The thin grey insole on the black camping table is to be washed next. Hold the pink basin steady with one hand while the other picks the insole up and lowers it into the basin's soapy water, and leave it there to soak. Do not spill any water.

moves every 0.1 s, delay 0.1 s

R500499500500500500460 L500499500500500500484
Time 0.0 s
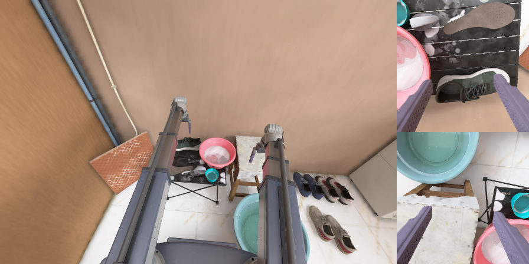C543 R588679376500600500400500507080e580616352 L475679440500600500400500507080e473616415

R500499501501502498460 L500499498500497500500
R500499503503506496460 L500499496500492500500
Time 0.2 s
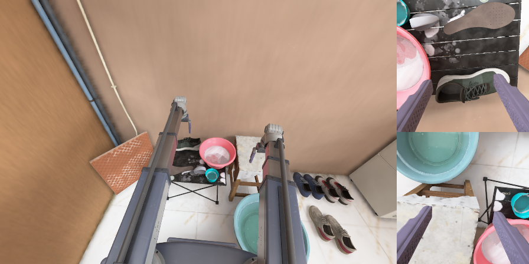C543 R588679377500600500400500507080e580616353 L475679440500600500400500507080e473616415

R500498505505510494500 L500499495500488500500
R501497508506513492463 L500499494500485500500
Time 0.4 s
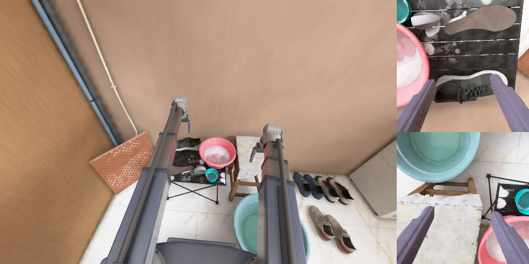C543 R588679377504600503401504513069e578616352 L475679439500600500400500500067e473616414

R500496509507514492500 L500499493500483500500
R500495510509514492500 L500499493500482500500
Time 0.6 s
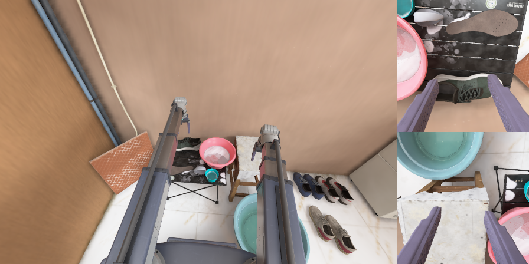C543 R588679379510599506403509523051e576616351 L475679438500600500401500488064e473616413

R499494510510513492500 L501499493500482500500
R499493510510513493500 L501499493500482500500
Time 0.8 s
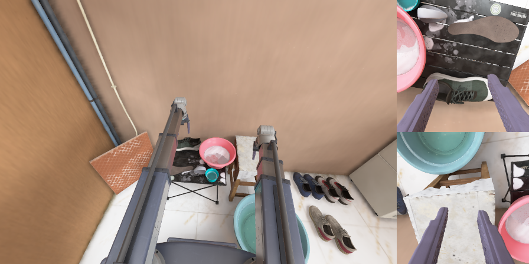C543 R588678382517598512406512533037e572616350 L475679436500600500403500475064e473616412

R499492510511513493500 L500499492500482500500
R498491511512513494500 L500499492500482500500
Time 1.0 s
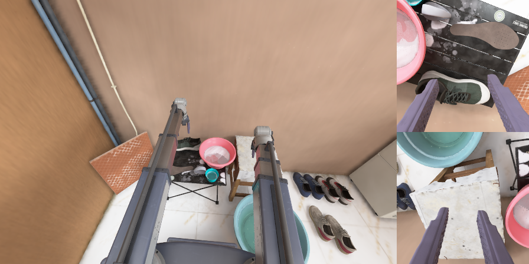C543 R588676384525595518412514545037e567616348 L475679434500600500409500459064e473616409

R497490511512512495500 L500499493500482500500
R496489511513512495500 L500499493500482500500
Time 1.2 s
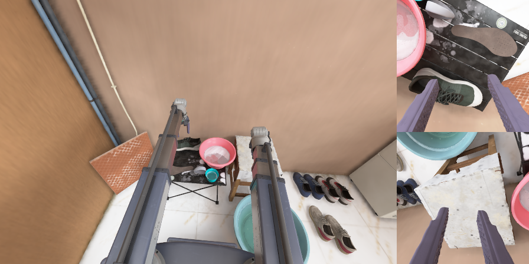C543 R587675386529593523416513552037e565616348 L475679433500600500413500451064e473616409

R495487511514511496500 L500499493500483500500
R493486512515510497500 L501499493501483500500
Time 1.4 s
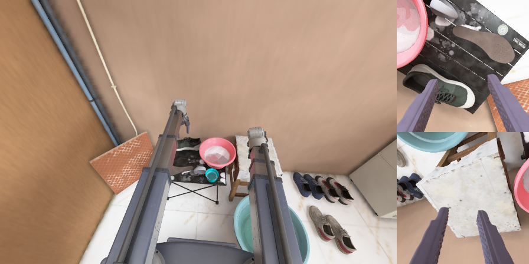C543 R586673389534589529421511561037e562616346 L475679432500600500420500440064e473616407

R493485512515510497500 L501499493501482500500
R491484512516510498500 L500499493500482500500
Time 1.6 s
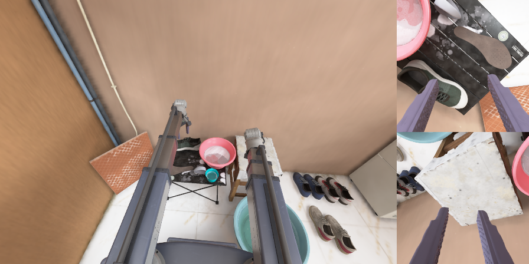C543 R585670391538585536426505567037e559616344 L475679430500600500429500430064e473616406

R490484511516509499500 L500499493500482500500
R489483511517507500500 L500499493500482500500
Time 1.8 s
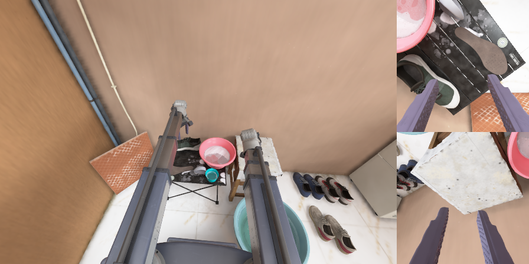C543 R583667394542580542431498572037e555616343 L475679429500600500438500421064e473616404

R488482511517506501500 L500499492500482500500
R486481511517506502500 L500499493500483500500
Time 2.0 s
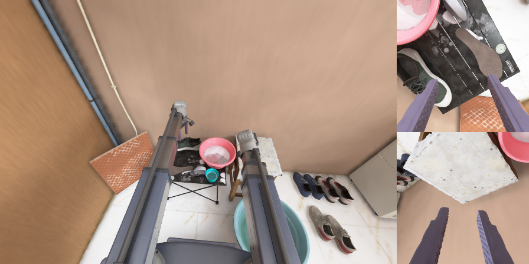C543 R581663396544575550435489575037e552616341 L475679428500600500450500414064e473616403

R484481511517506503500 L501499493500483500500
R483480510518505503500 L501499493500482500500
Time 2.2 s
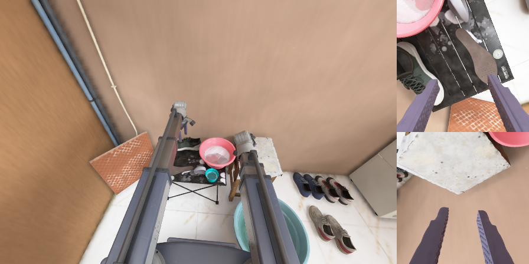C543 R577660399546569556439479576037e549616339 L475679426500600500461500408064e473616401

R482479510518503504500 L500499492500482500500
R480479509518502505500 L500499493500482500500
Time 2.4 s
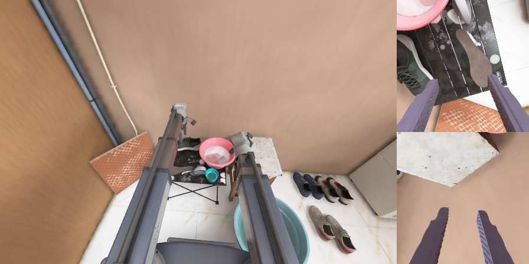C543 R574656401546563563442467575037e546616337 L476679425500600500473500404064e474616400

R478479508517501506500 L500499493500482500500
R478480507516501507500 L500499493500483500500
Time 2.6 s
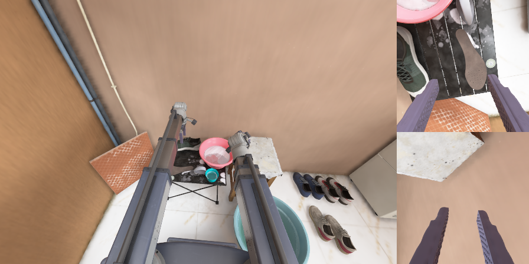C543 R569652403544556570444456571037e543616334 L476679423500600500486500401064e474616399

R478481506515500507500 L500499493500485500500
R480483504513499506500 L501499495500487500500
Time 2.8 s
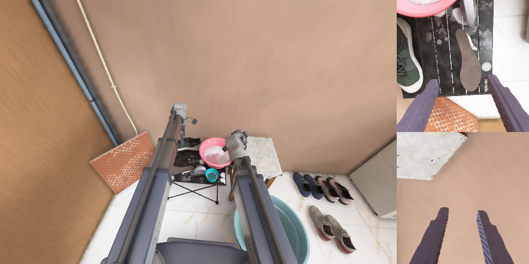C543 R565648404542550576447445565037e541616332 L476679422500600500499500400064e474616397

R482485503511499506500 L501499496500488500500
R484487502509499505500 L500499496500490500500
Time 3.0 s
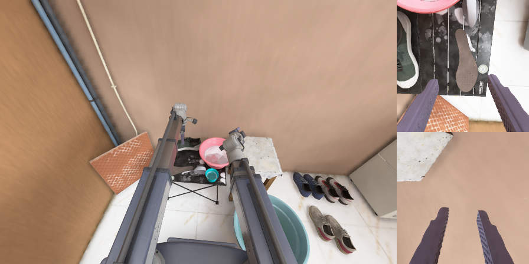C543 R561645405539545580450438560037e539616330 L476679421500600500508500400064e474616396

R489490501507499504500 L500499497500493500500
R495495500 L500499498
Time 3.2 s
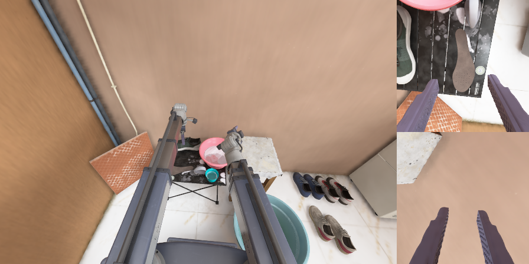C543 R557642405537541583452432555037e537616328 L476679420500600500516500401064e474616395

hold
hold
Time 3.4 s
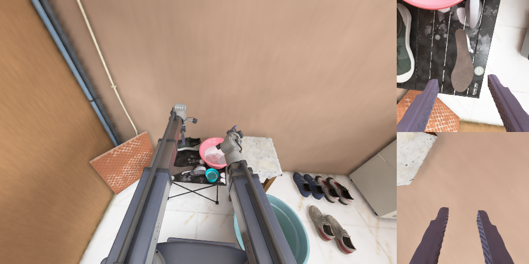C543 R557642405537540584452431554037e537616328 L476679420500600500516500401064e474616395

R500499500
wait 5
R500501500 L500501499
R500505500e500506500 L500505499e499506499
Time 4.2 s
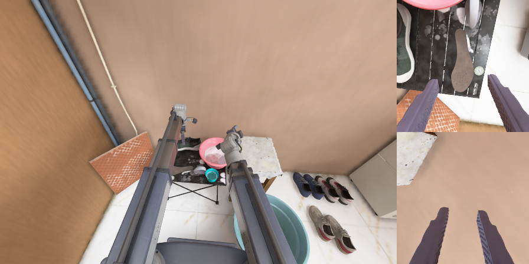C543 R557642406537540584452431554037e537616328 L476679420500600500516500401064e474616395

R500509499e500511500 L500510500e499511499
R500513499e500515499 L500514500e499515500
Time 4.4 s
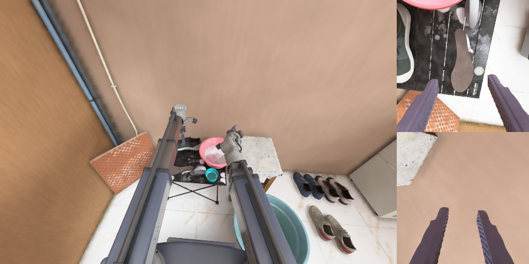C543 R557642406537540584452431554037e537616328 L476679420500600500516500401064e474616395

R500518500e500519500 L500518500e499519499
R500521500e500521501 L500521500e499521499
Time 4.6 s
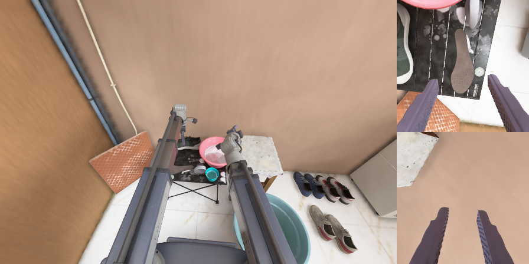C543 R557642405537540584452431554037e537616328 L476679420500600500516500401064e474616395

R501525500e501523501 L500525500e499523499
R500528499e501523501 L500528500e499523499
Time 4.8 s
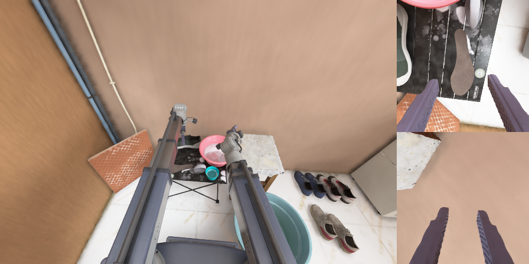C543 R557642406537540584452431554037e537616328 L476679420500600500516500401064e474616395

R500528500e501523502 L500529499e499523499
R500525500e500523501 L500528499e499523499
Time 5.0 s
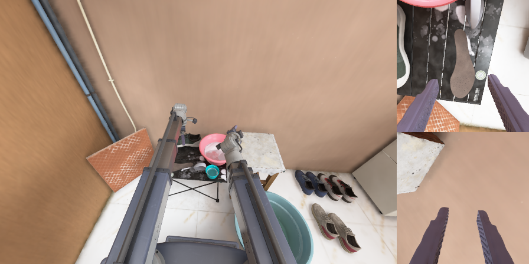C543 R557642406536541583452431555037e537616328 L476679420500600500516500401064e474616395

R500524500e500523500 L500529500e499523499
R500524499e500522500 L500528500e499522500
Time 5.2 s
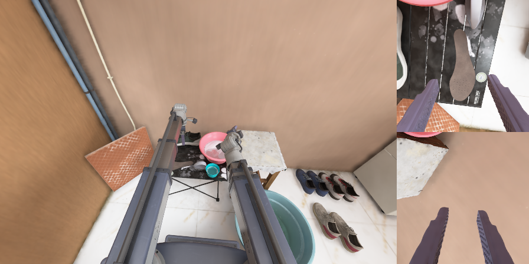C543 R557643406536542583453431555037e537618329 L476679420500600500516500401064e474618395

R500525499e500523500 L500529500e499523499
R500525500e500523500 L500529500e500523499
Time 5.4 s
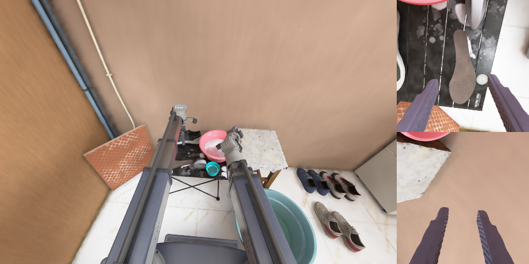C543 R557643406536542583453431555037e537616329 L476679420500600500516500401064e474616395

R500525500e500523501 L500529500e500523499
R500525500e500523500 L500529499e500523499
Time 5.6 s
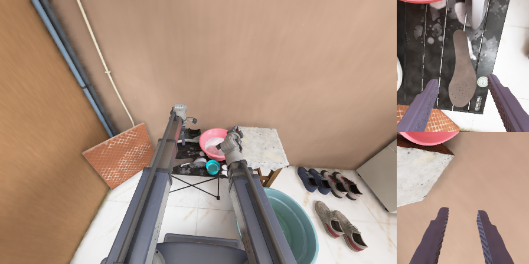C543 R557643406536542583453431555037e537616329 L476679420500600500516500401064e474616395

R500525499e500523500 L500529499e500523499
R500525499e500523500 L500529500e500523499
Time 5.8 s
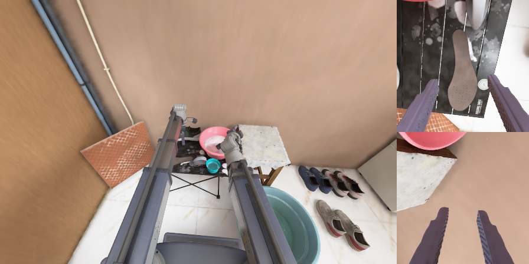C543 R557643406536542583453431555037e537616329 L476679420500600500516500401064e474616395

R500525500e500523500 L500529500e500523500
R500525500e500523501 L500529500e500523499
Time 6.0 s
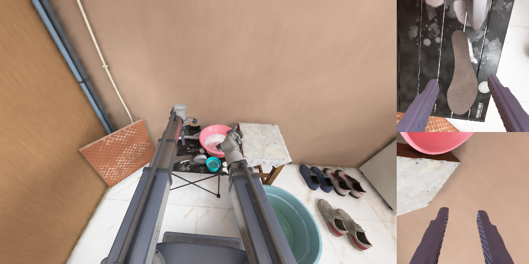C543 R557643406536542583453431555037e537616329 L476679420500600500516500401064e474616395

R500525500e500523500 L500529500e500523499
R500524499e500522500 L500529500e500522499
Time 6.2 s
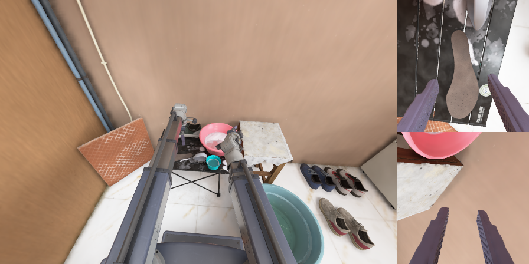C543 R557643406536542583453431555037e537616329 L476679420500600500516500401064e474616395

R500524500e500523500 L500529500e500523499
R500523500e500523500 L500528499e500523499
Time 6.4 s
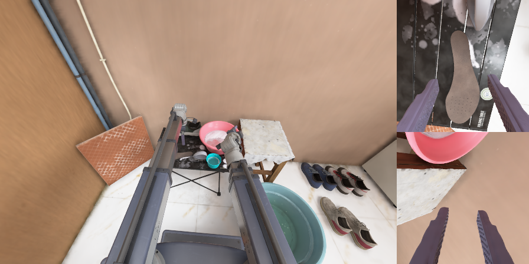C543 R557643406536542583453431555037e537616329 L476679420500600500516500401064e474616395

R500524500e500523500 L500528499e500523499
R500525499e500523500 L501529500e500523499
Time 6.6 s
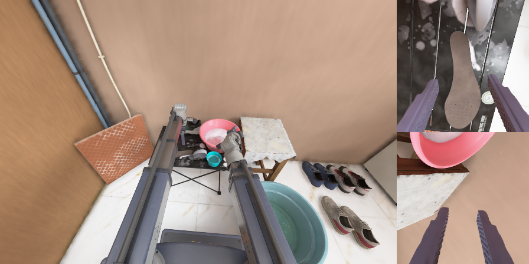C543 R557643406536542583453431555037e537616329 L476679420500600500516500401064e474616395

R500525499e500523500 L501528500e500523500
R500524500e500523500 L500528500e499523499
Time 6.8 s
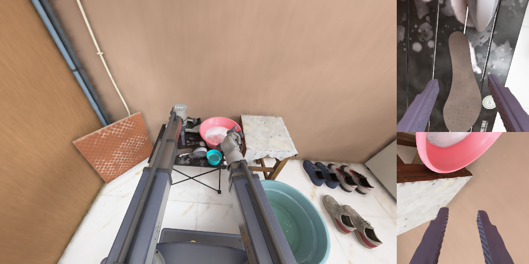C543 R557643406536542583453431555037e537616329 L476679420500600500516500401064e474616395

R500524500e500523500 L500528500e499523499
R500525500e500523500 L500528500e499523499
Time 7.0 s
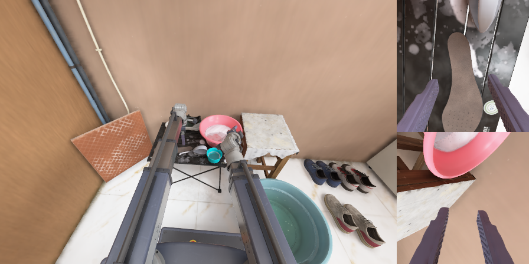C543 R557643406536542583453431555037e537616329 L476679420500600500516500401064e474616395

R500524500e500523500 L500527500e499523499
R500521500e500523499 L500525499e499523499
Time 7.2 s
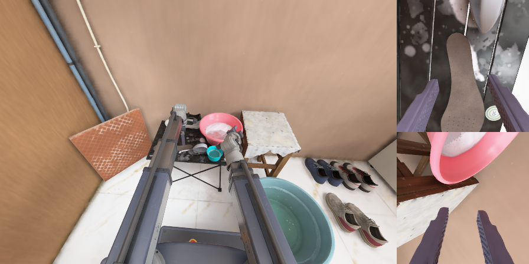C543 R557643406536542583453431555037e537616329 L476679420500600500516500401064e474616395

R500517500e500522498 L500521500e499522499
R500512499e500516498 L500515500e499516499
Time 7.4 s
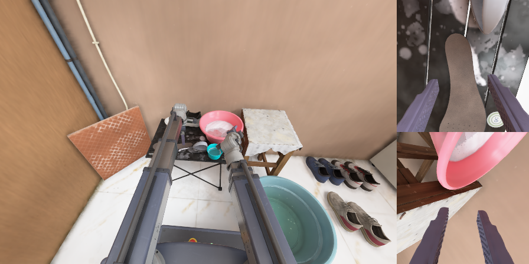C543 R557642406537541584452431555037e537616329 L476679420500600500516500401064e474616395

R500508499e500509499 L500508500e499509499
Re500504500 L500503499e499504499
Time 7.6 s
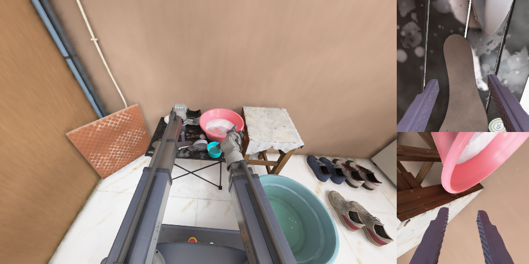C543 R557642406537540584452431554037e537616328 L476679420500600500516500401064e474616395

R500500500 Le499501499
hold
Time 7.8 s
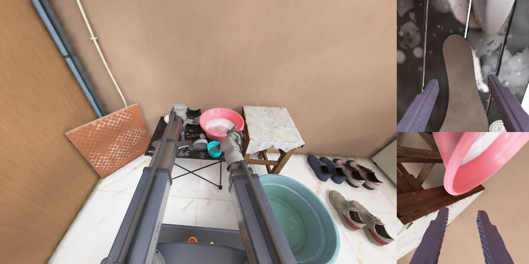C543 R557642406537540584452431554037e537616328 L476679420500600500516500401064e474616395

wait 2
L500499500
hold
R500500500 L500500500
hold
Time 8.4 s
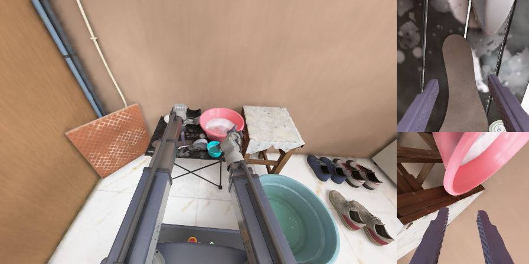C543 R557642406537540584452431554037e537616328 L476679420500600500516500401064e474616395

R500501500 L500501500
R500501499 L500502500
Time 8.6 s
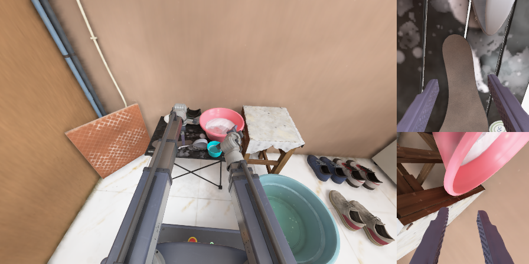C543 R557642406537540584452431554037e537616328 L476679420500600500516500401064e474616395

R500502499 L500502500
R500502500 L500502500
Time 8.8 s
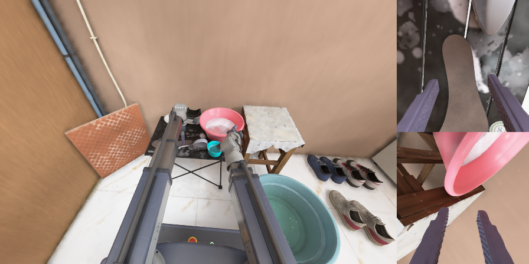C543 R557642406537540584452431554037e537616328 L476679420500600500516500401064e474616395

R500503500 L500503500
R500503500 L500504500
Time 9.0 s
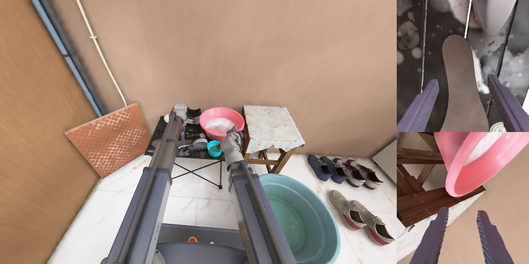C543 R557642406537540584452431554037e537616328 L476679420500600500516500401064e474616395

R500503500 L500504500
R500504500 L500504500
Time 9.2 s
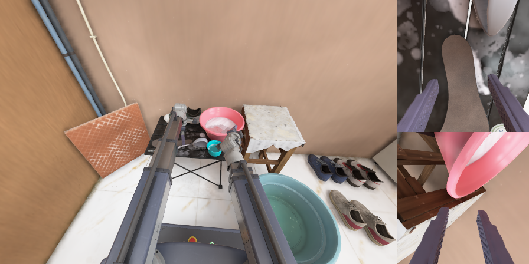C543 R557642406537540584452431554037e537616328 L476679420500600500516500401064e474616395

R500504500 L500504499
R500504499 L500504499
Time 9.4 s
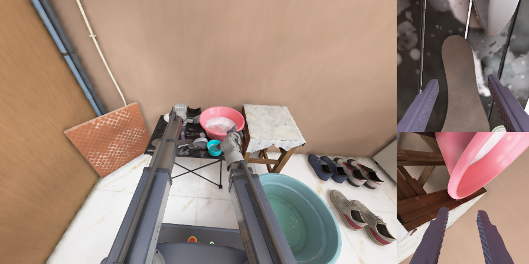C543 R557642406537540584452431554037e537616328 L476679420500600500516500401064e474616395

R500504499 L500504500
R500504500 L500504500
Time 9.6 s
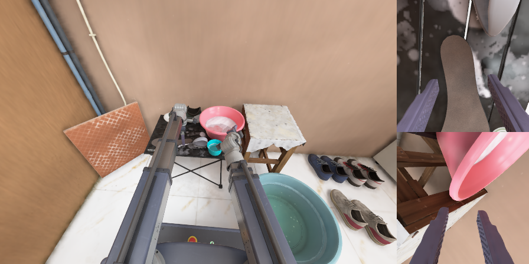C543 R557642406537540584452431554037e537616328 L476679420500600500516500401064e474616395

R500504500 L500504500
R500505500 L500505500
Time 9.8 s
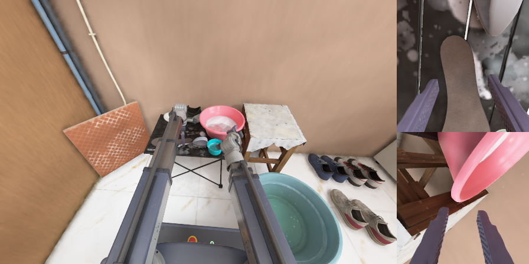C543 R557642406537540584452431554037e537616328 L476679420500600500516500401064e474616395

R500505500 L500505500
R500504500 L500504500
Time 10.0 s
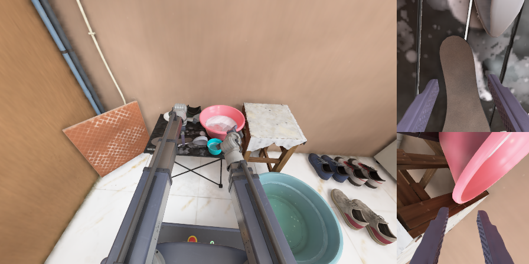C543 R557642406537540584452431554037e537616328 L476679420500600500516500401064e474616395

R500503499 L500504500
R500504499 L500504500
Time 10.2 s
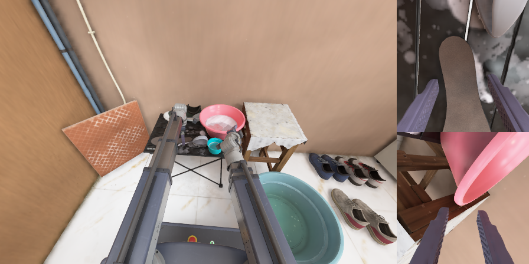C543 R557642406537540584452431554037e537616328 L476679420500600500516500401064e474616395

R500504500 L500504500
R500503500 L500503499
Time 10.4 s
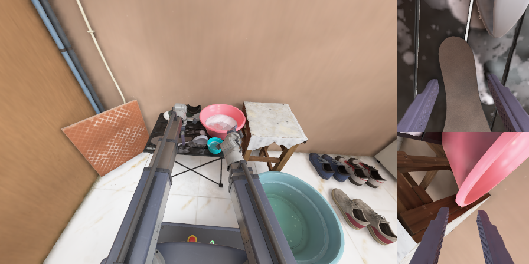C543 R557642405537540584452431554037e537616328 L476679420500600500516500401064e474616395

R500499500e500499500 L500499500e500499499
L500499501
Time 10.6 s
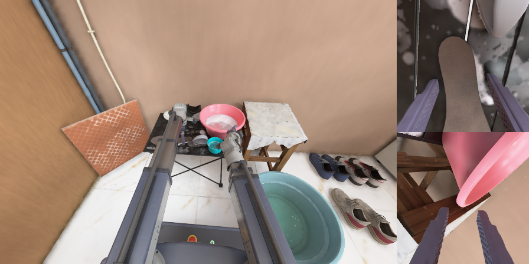C543 R557641406537540584452431554037e537616329 L476679421500600500516500401064e473616396

hold
hold
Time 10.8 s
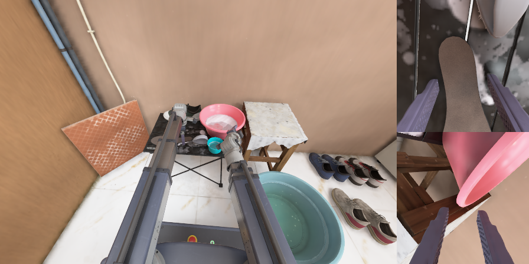C543 R557642405537540584452431554037e537616328 L476679420500600500516500401064e474616395

hold
R504504511498500501500
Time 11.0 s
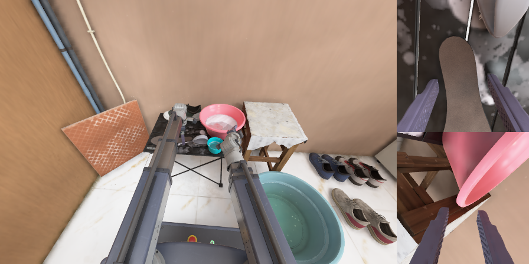C543 R557642405537540584452431554037e537616328 L476679420500600500516500401064e474616395

R508510521495500502493
R511513527494500503500
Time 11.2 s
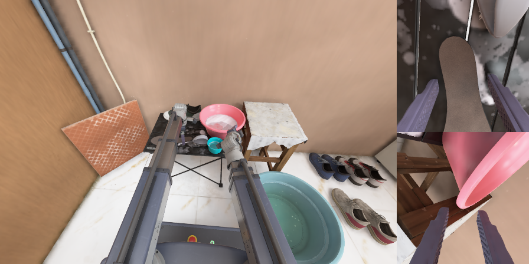C543 R558643408536542583453432555037e537616330 L476679420500600500516500401064e474616395

R511513525493500503500
R509513521493500503500
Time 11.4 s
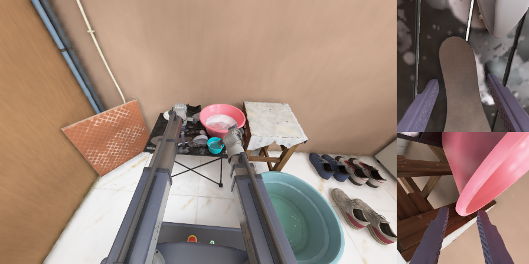C543 R560646414535547581454433559034e539616337 L476679420500600500516500401064e474616395

R508511517494500503493
R504507510
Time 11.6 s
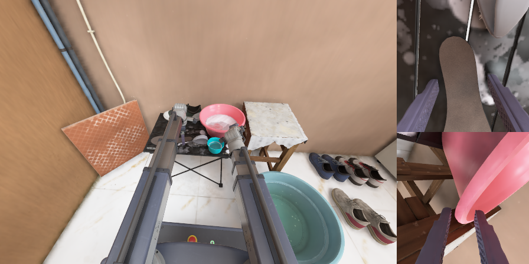C543 R562649418534551579456435562026e541616343 L476679420500600500516500401064e474616395

R501502503499500500493
R500500499500500500500
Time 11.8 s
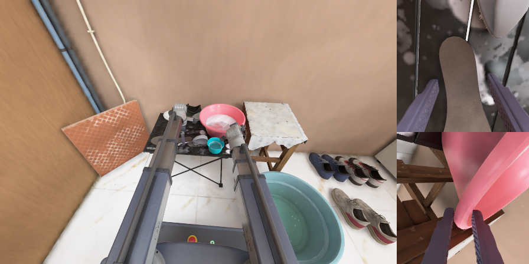C543 R563650420534553577456436563016e542616346 L476679420500600500516500401064e474616395

R500499499500500500494
hold
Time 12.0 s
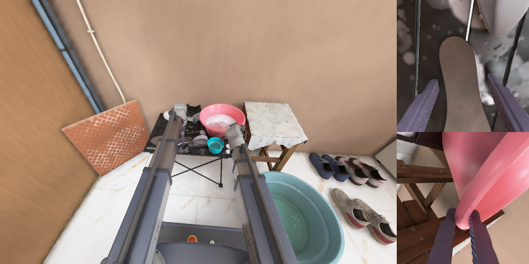C543 R562650420534553578456436563014e542616346 L476679420500600500516500401064e474616395

R501500499500500500494 L500499500500500500493
hold
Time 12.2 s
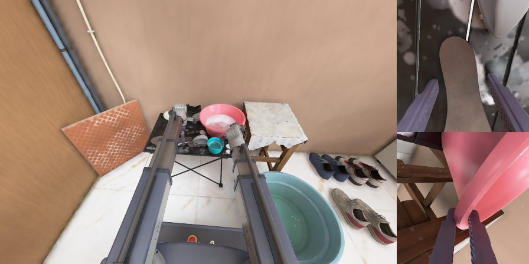C543 R562650420534553578456436563014e542616346 L476679420500600500516500401064e474616395

hold
R501500499500501500504
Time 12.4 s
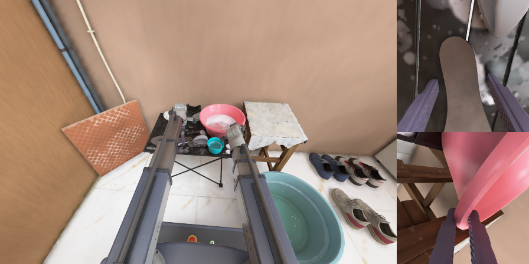C543 R562650420533553578455436563014e543616346 L476679420500600500516500401062e474616395

L500499499500500500493
hold
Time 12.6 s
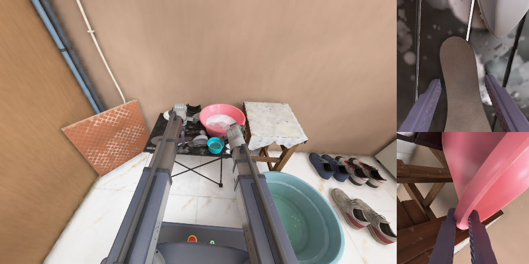C543 R562650420533553578455436563014e543616346 L476679420500600500516500401054e474616395

L500499500500500500493
L500499500
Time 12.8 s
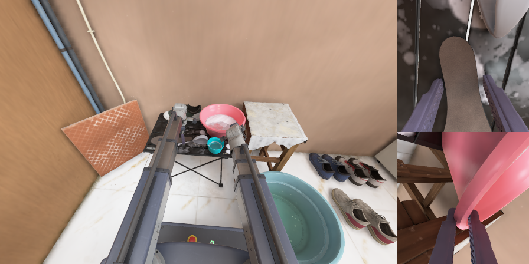C543 R562650420533553578455436563014e543616346 L476679420500600500516500401048e474616395

L500499500500500500493
hold
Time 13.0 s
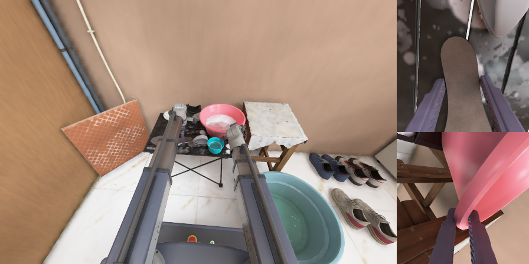C543 R562650420533553578455436563014e543616346 L476679420500600500516500401047e474616395

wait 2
R501499499
R501498499 L500497500
R501496499 L500496500
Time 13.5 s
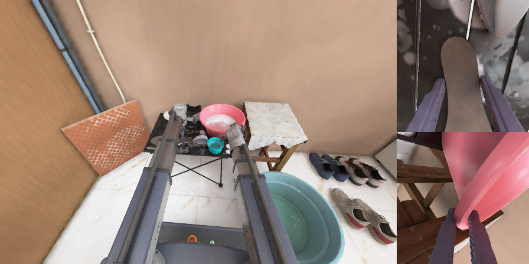C543 R562650420533553578455436563014e543616346 L476679420500600500516500401047e474616395

hold
L500497499
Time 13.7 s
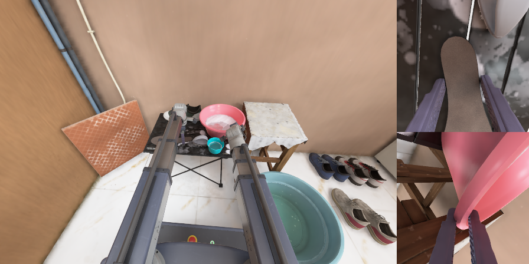C543 R562650420533553578455436563014e542617346 L476679420500600500516500401047e473617395

hold
hold
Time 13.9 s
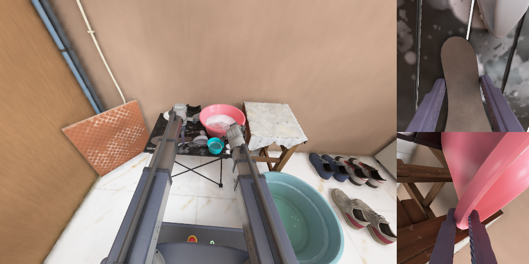C543 R562650420533553578455436563014e543616346 L476679420500600500516500401047e473616395

R501500498499501499500 L499498500505501501500
R501501498497501498500 L499497501510502503500
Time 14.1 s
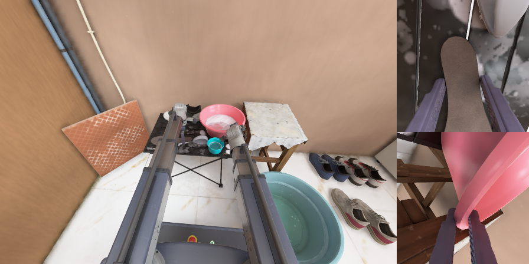C543 R562650420533553578455436563014e543616346 L476679420500600500516500401047e473616395

R501501498 L498495500514504504500
L498493502516505504500
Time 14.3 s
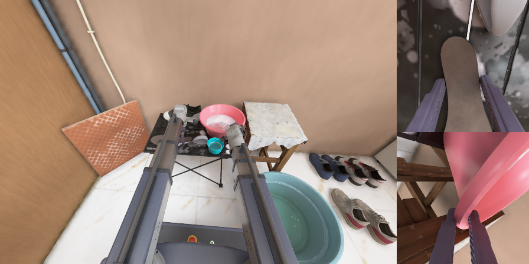C543 R563651420534554577454439564014e542616347 L475679420497600509514509401047e474616391

R500500499 L498491503518505502500
L499489504518505500500
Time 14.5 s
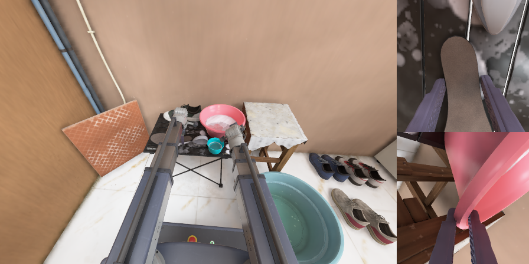C543 R563651420534555576454439564014e542616347 L475678421495598521510521403047e475616385

L500487503518506499500
L501485502517507497500
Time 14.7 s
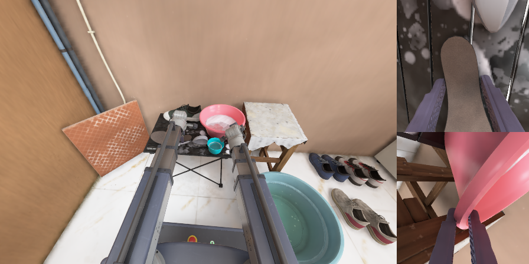C543 R563651420534555576454439564014e542616347 L475676422497594533506533406047e474616378

L504483500517508496500
L506482499516508495500
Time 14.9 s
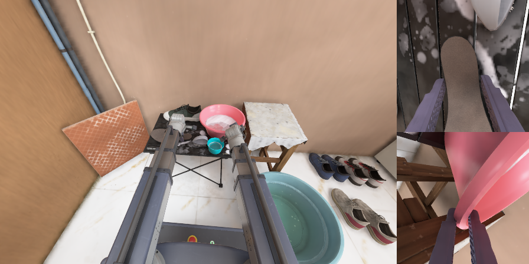C543 R563651420534555576454439564014e542616347 L475673422501590545502545410047e473616371

L509480497515509494500
L511479496515510493500
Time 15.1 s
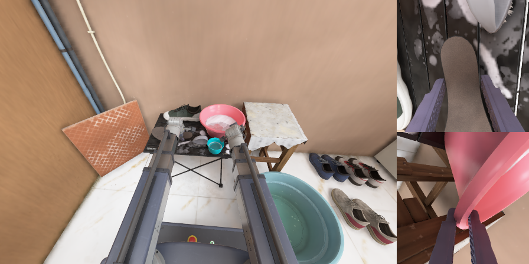C543 R563651420534555576454439564014e542616347 L477669422507584554499554416047e471616365

L515478495514511492500
L518478495513511492500
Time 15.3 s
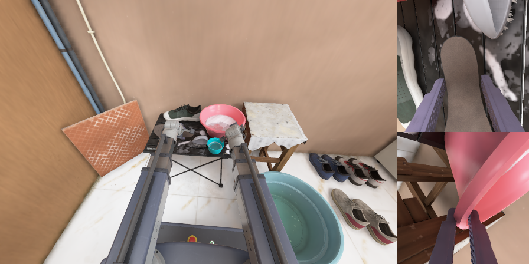C543 R563651420534555576454439564014e542616347 L479665421516577562495563423047e468616359

L520476495513511492500
L521475495512512491500
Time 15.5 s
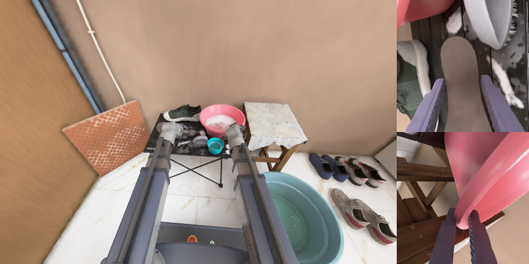C543 R563651420534555576454439564014e542616347 L483660420525570567493570429047e467616354

L522475496511512491500
L523475497511512491500
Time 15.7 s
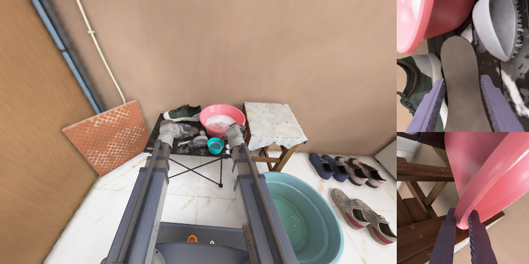C543 R563651420534555576454439564014e542616347 L488655419535562570492576436047e465616351

L524474496510513490500
L524473496510514490500
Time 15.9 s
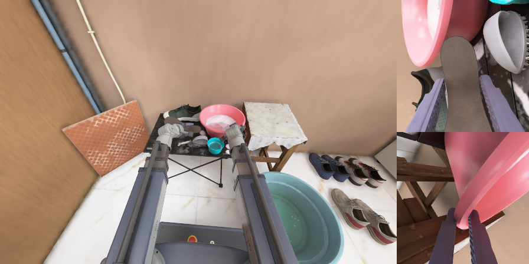C543 R563651420534555576454439564014e542616347 L493651418545554571492582443047e464616349

L524473496510514490500
L524472496509513490500
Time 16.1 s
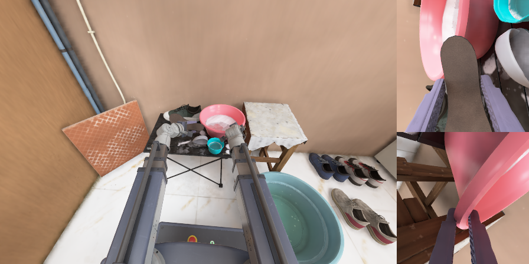C543 R563651420534555576454439564014e542616347 L498645418556546569492586449047e463616349

L524473496508513490500
L524473496508514490500
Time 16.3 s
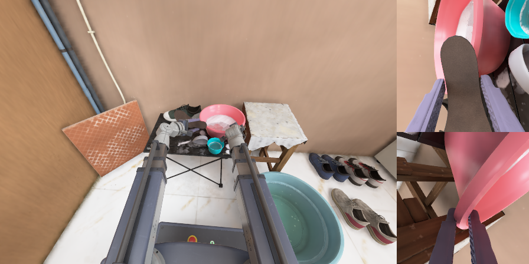C543 R563651420534555576454439564014e542616347 L503640417565537566494589455047e462616350

L523473497507515490500
L523474497507515490500
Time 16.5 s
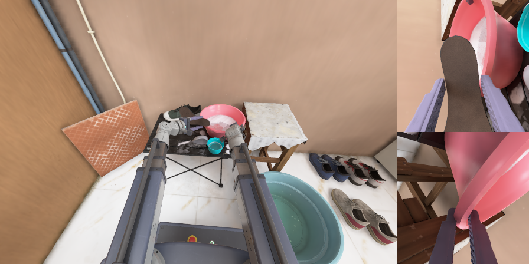C543 R563651420534555576454439564014e542616347 L508635416574529561496592461047e461616352

L523476497506515491500
L522480497504515492500
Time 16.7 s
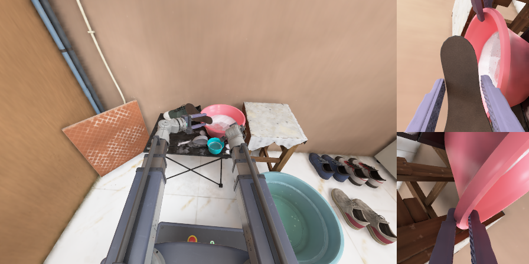C543 R563651420534555576454439564014e542616347 L512630416582521554499594466047e461616356

L521485498502515493500
L519489499500513495500
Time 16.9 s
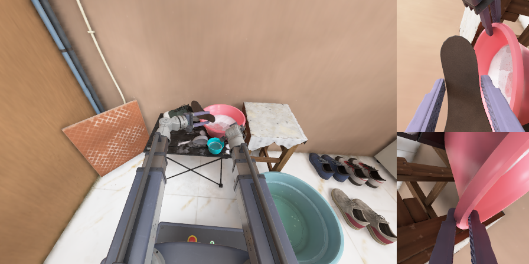C543 R563651420534555576454439564014e542616347 L517626415588515545500595468047e462616361

L511494499500507497500
hold
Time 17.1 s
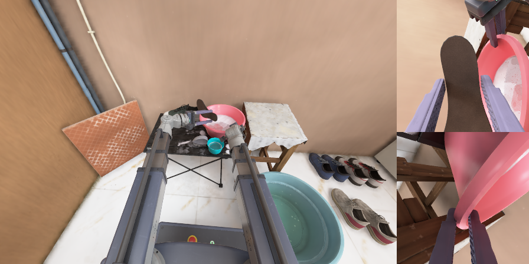C543 R563651420534555576454439564014e542616347 L521624415592512537500595468047e462616366

L500499499
L500499500500500500500
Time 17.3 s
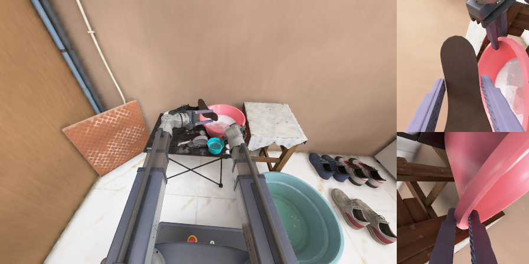C543 R563651420534555576454439564014e542616347 L521624415592512537500595468047e463616367

hold
L504500500499504500500
L512502500497509500500
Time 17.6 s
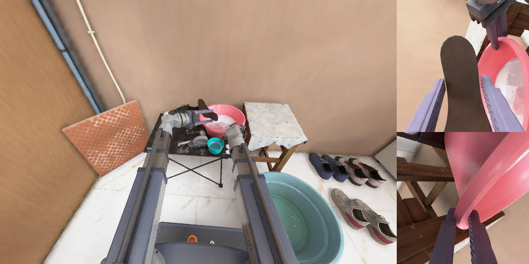C543 R563651420534555576454439564014e542616347 L521624415592512536500595468047e463616367

L518504502494513501500
L519508504492515502500
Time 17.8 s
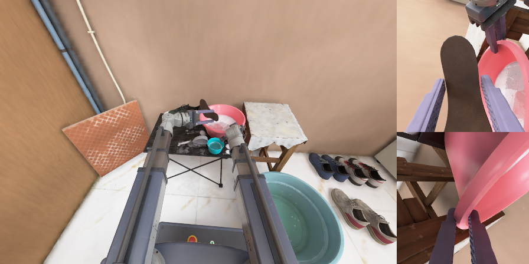C543 R563651420534555576454439564014e542616347 L523625415594513531498594466047e464616371

L517512505490516504500
L515514505489516506500
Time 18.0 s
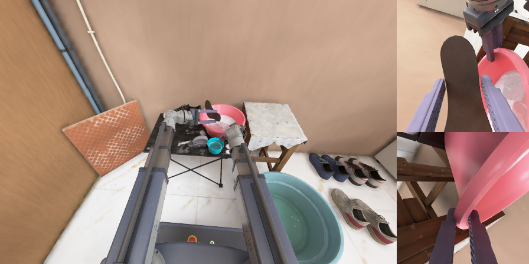C543 R563651420534555576454439564014e542616347 L527626416597515520493592461047e466616379

L513515505489515507500
L511515506489513508500
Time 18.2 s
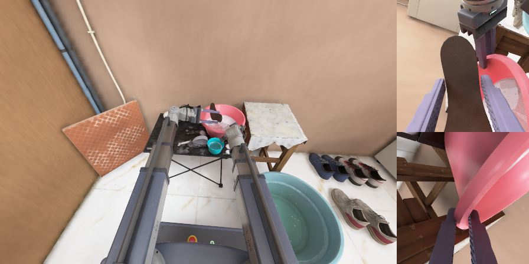C543 R563651420534555576454439564014e542616347 L531629417598520507485588455047e468616388

L509516507489513509500
L507516507490513509500
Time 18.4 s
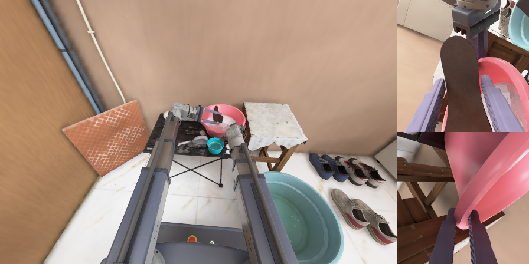C543 R563651420534555576454439564014e542616347 L533633418597526495476583450047e471616396

L506515506490512509500
L504514505491510509500
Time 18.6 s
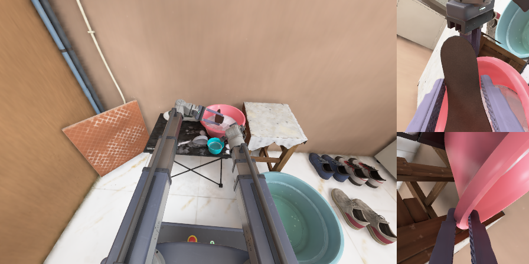C543 R563651420534555576454439564014e542616347 L534636420594531484465577447047e474616405

L503512504493509509500
L502511504494508508500
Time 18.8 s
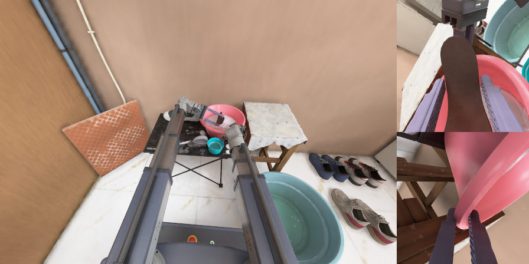C543 R563651420534555576454439564014e542616347 L535639421590536475456571444047e477616412

L501508503495507507500
L499506502496505506500
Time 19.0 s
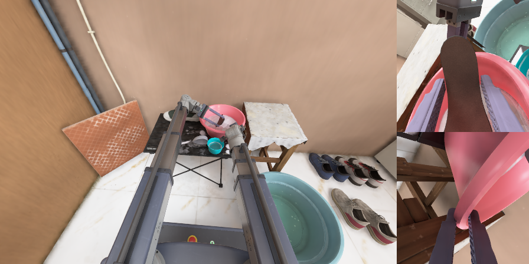C543 R563651420534555576454439564014e542616347 L536642422586540468449565444047e479616417

L499504501498504504500
hold
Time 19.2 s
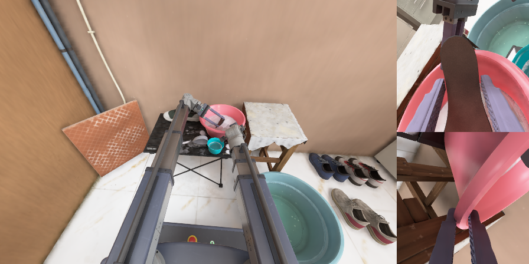C543 R563651420534555576454439564014e542616347 L536643423583542463444561444047e481616421

hold
hold
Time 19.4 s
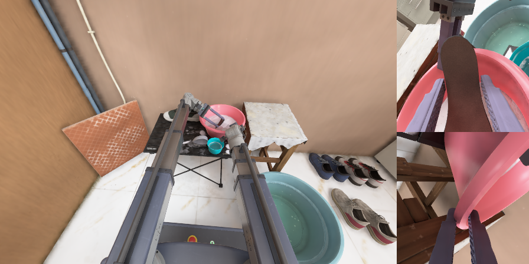C543 R563651420534555576454439564014e542616347 L536644423581544461442560445047e482616422

L501499500500500500512
hold
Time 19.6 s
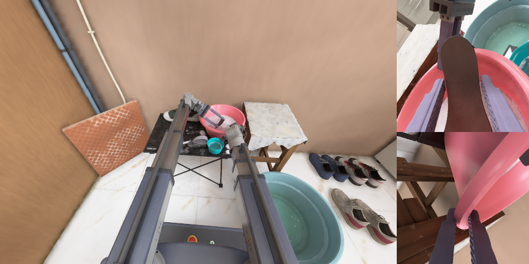C543 R563651420534555576454439564014e542616347 L536644423581544461442560445047e482616422

hold
hold
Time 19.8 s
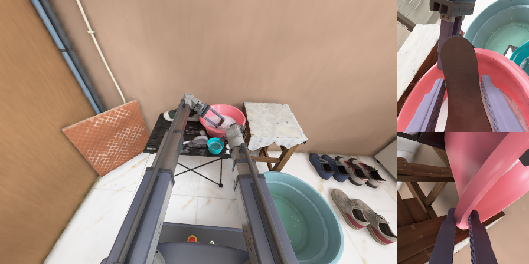C543 R563651420534555576454439564014e542616347 L536644423581544461442560445047e482616422

hold
hold
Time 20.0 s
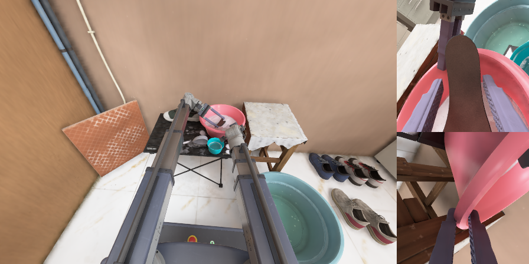C543 R563651420534555576454439564014e542616347 L536644423581544461442560445056e482616422

R500500499500500500522
hold
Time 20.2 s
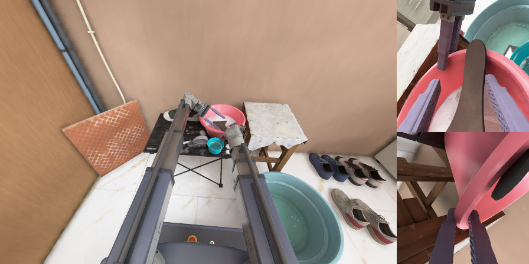C543 R563651420534555576454439564014e542616347 L536644423581544461442560445059e482616422

hold
hold
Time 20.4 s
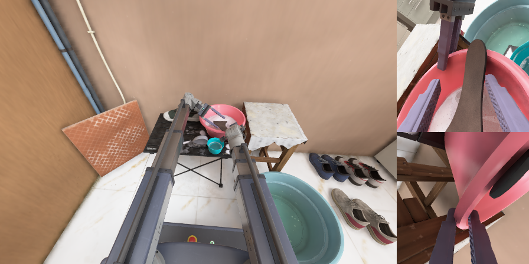C543 R563651420534554577454439564014e542616347 L536644423581544461442560445059e482616422

hold
hold
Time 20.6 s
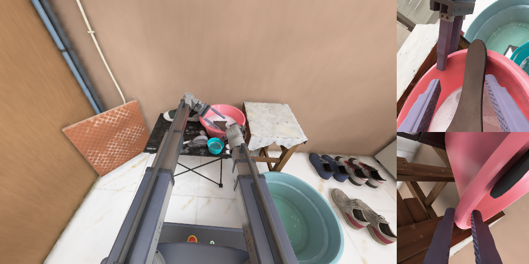C543 R563651419534555576454439564026e542616347 L536644423581544461442560445059e482616422

hold
hold
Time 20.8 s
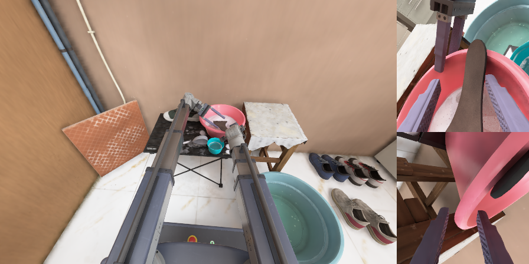C543 R563651419534555576454439565036e542616347 L536644423581544461442560445059e482616422

R499497498 L494496502499500498500
R497494494502500499500 L485490507498500496500
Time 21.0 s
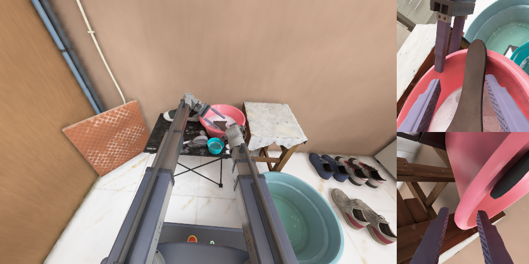C543 R563651419534555576454439565036e542616347 L536644423581544461442560445059e482616422

R495491489504500498500 L474485512497500494500
R494489486505500498500 L467482516496499492500
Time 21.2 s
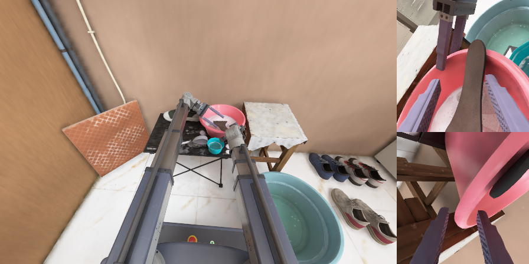C543 R562650419535554577454438564036e542616345 L533642424582541461443561444059e479616424

R493488484506500498500 L465480520497498492500
R492487483506500497500 L466481526498496492500
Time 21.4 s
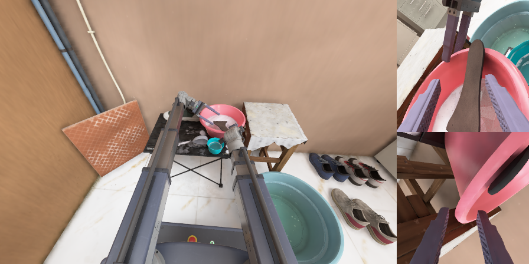C543 R561648416536550579453437562036e540616341 L526639427584535460447562442059e472616427

R492486482506500497500 L467483529498495492500
R492486482506500497500 L466485531499494493500
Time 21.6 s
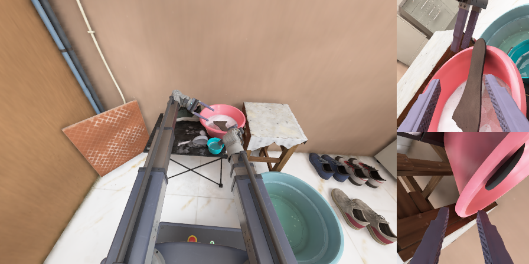C543 R559646412536547581452435559036e539616337 L519635432587530462452564440059e464616431

R492486484506501498500 L466489531499494495522
R492486486506500498500 L465493530500494497500
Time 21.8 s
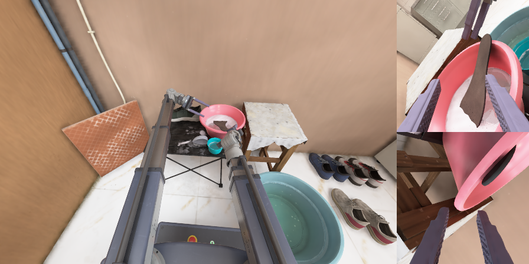C543 R558643408537542583451434556036e537616332 L512632439590525465458566438059e456616436

R491487490506500497540 L466496528500495499500
R490486495506500497540 L468498525501496499500
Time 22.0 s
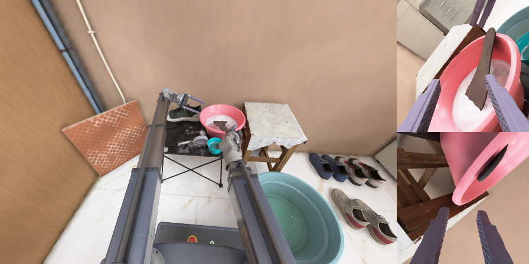C543 R556640405538538584450432553036e535616328 L505631445592523469462566436061e449616440

R488487500505500498540 L471499520501496500500
R489488501505500498540 L473500513501496500500
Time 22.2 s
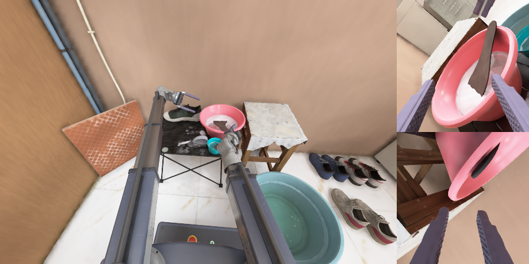C543 R554638404539534586448431551040e533616326 L498631451593522472464567435079e442616444

R491491501504500498500 L479500506501497500500
L490500502
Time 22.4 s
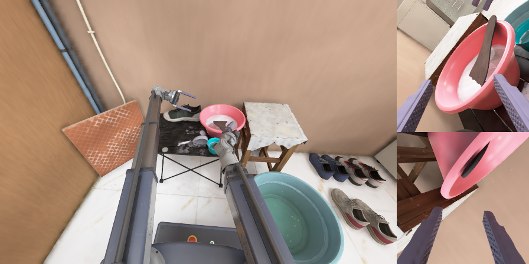C543 R551636404539530587447430548058e531616326 L492631454594523475466567434080e436616445

hold
R500499499 L501499500500500500500
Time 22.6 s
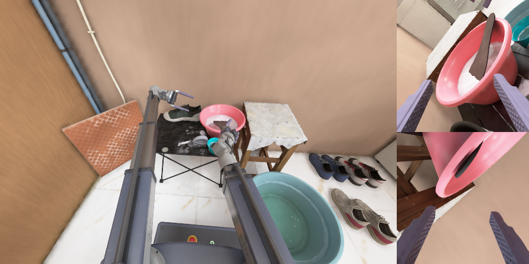C543 R550635405540529587447430547076e530616326 L489631455594523476467568434080e434616445

R500499499
hold
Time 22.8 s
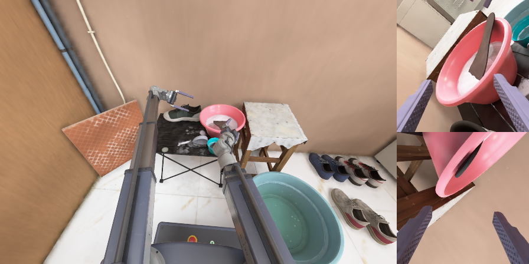C543 R550634405540529587447430547080e530616325 L489631455594523476467568434080e434616445

L500499499
hold
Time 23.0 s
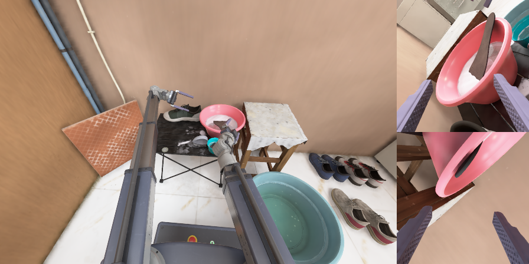C543 R550634405540529587447430547080e530616325 L489631455594523476467568434080e434616445

hold
hold
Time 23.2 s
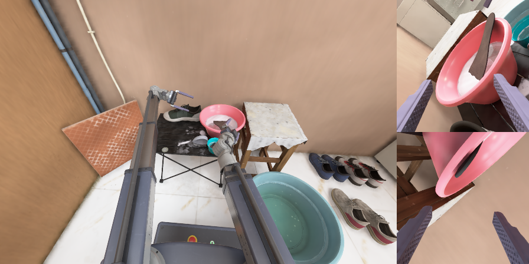C543 R550634405540529587447430547080e530616325 L489631455594523476467568434080e434616445

hold
hold
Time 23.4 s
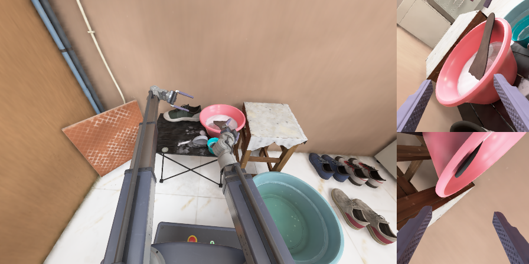C543 R550634405540529587447430547080e530616325 L489631455594523476467568434080e434616445

done
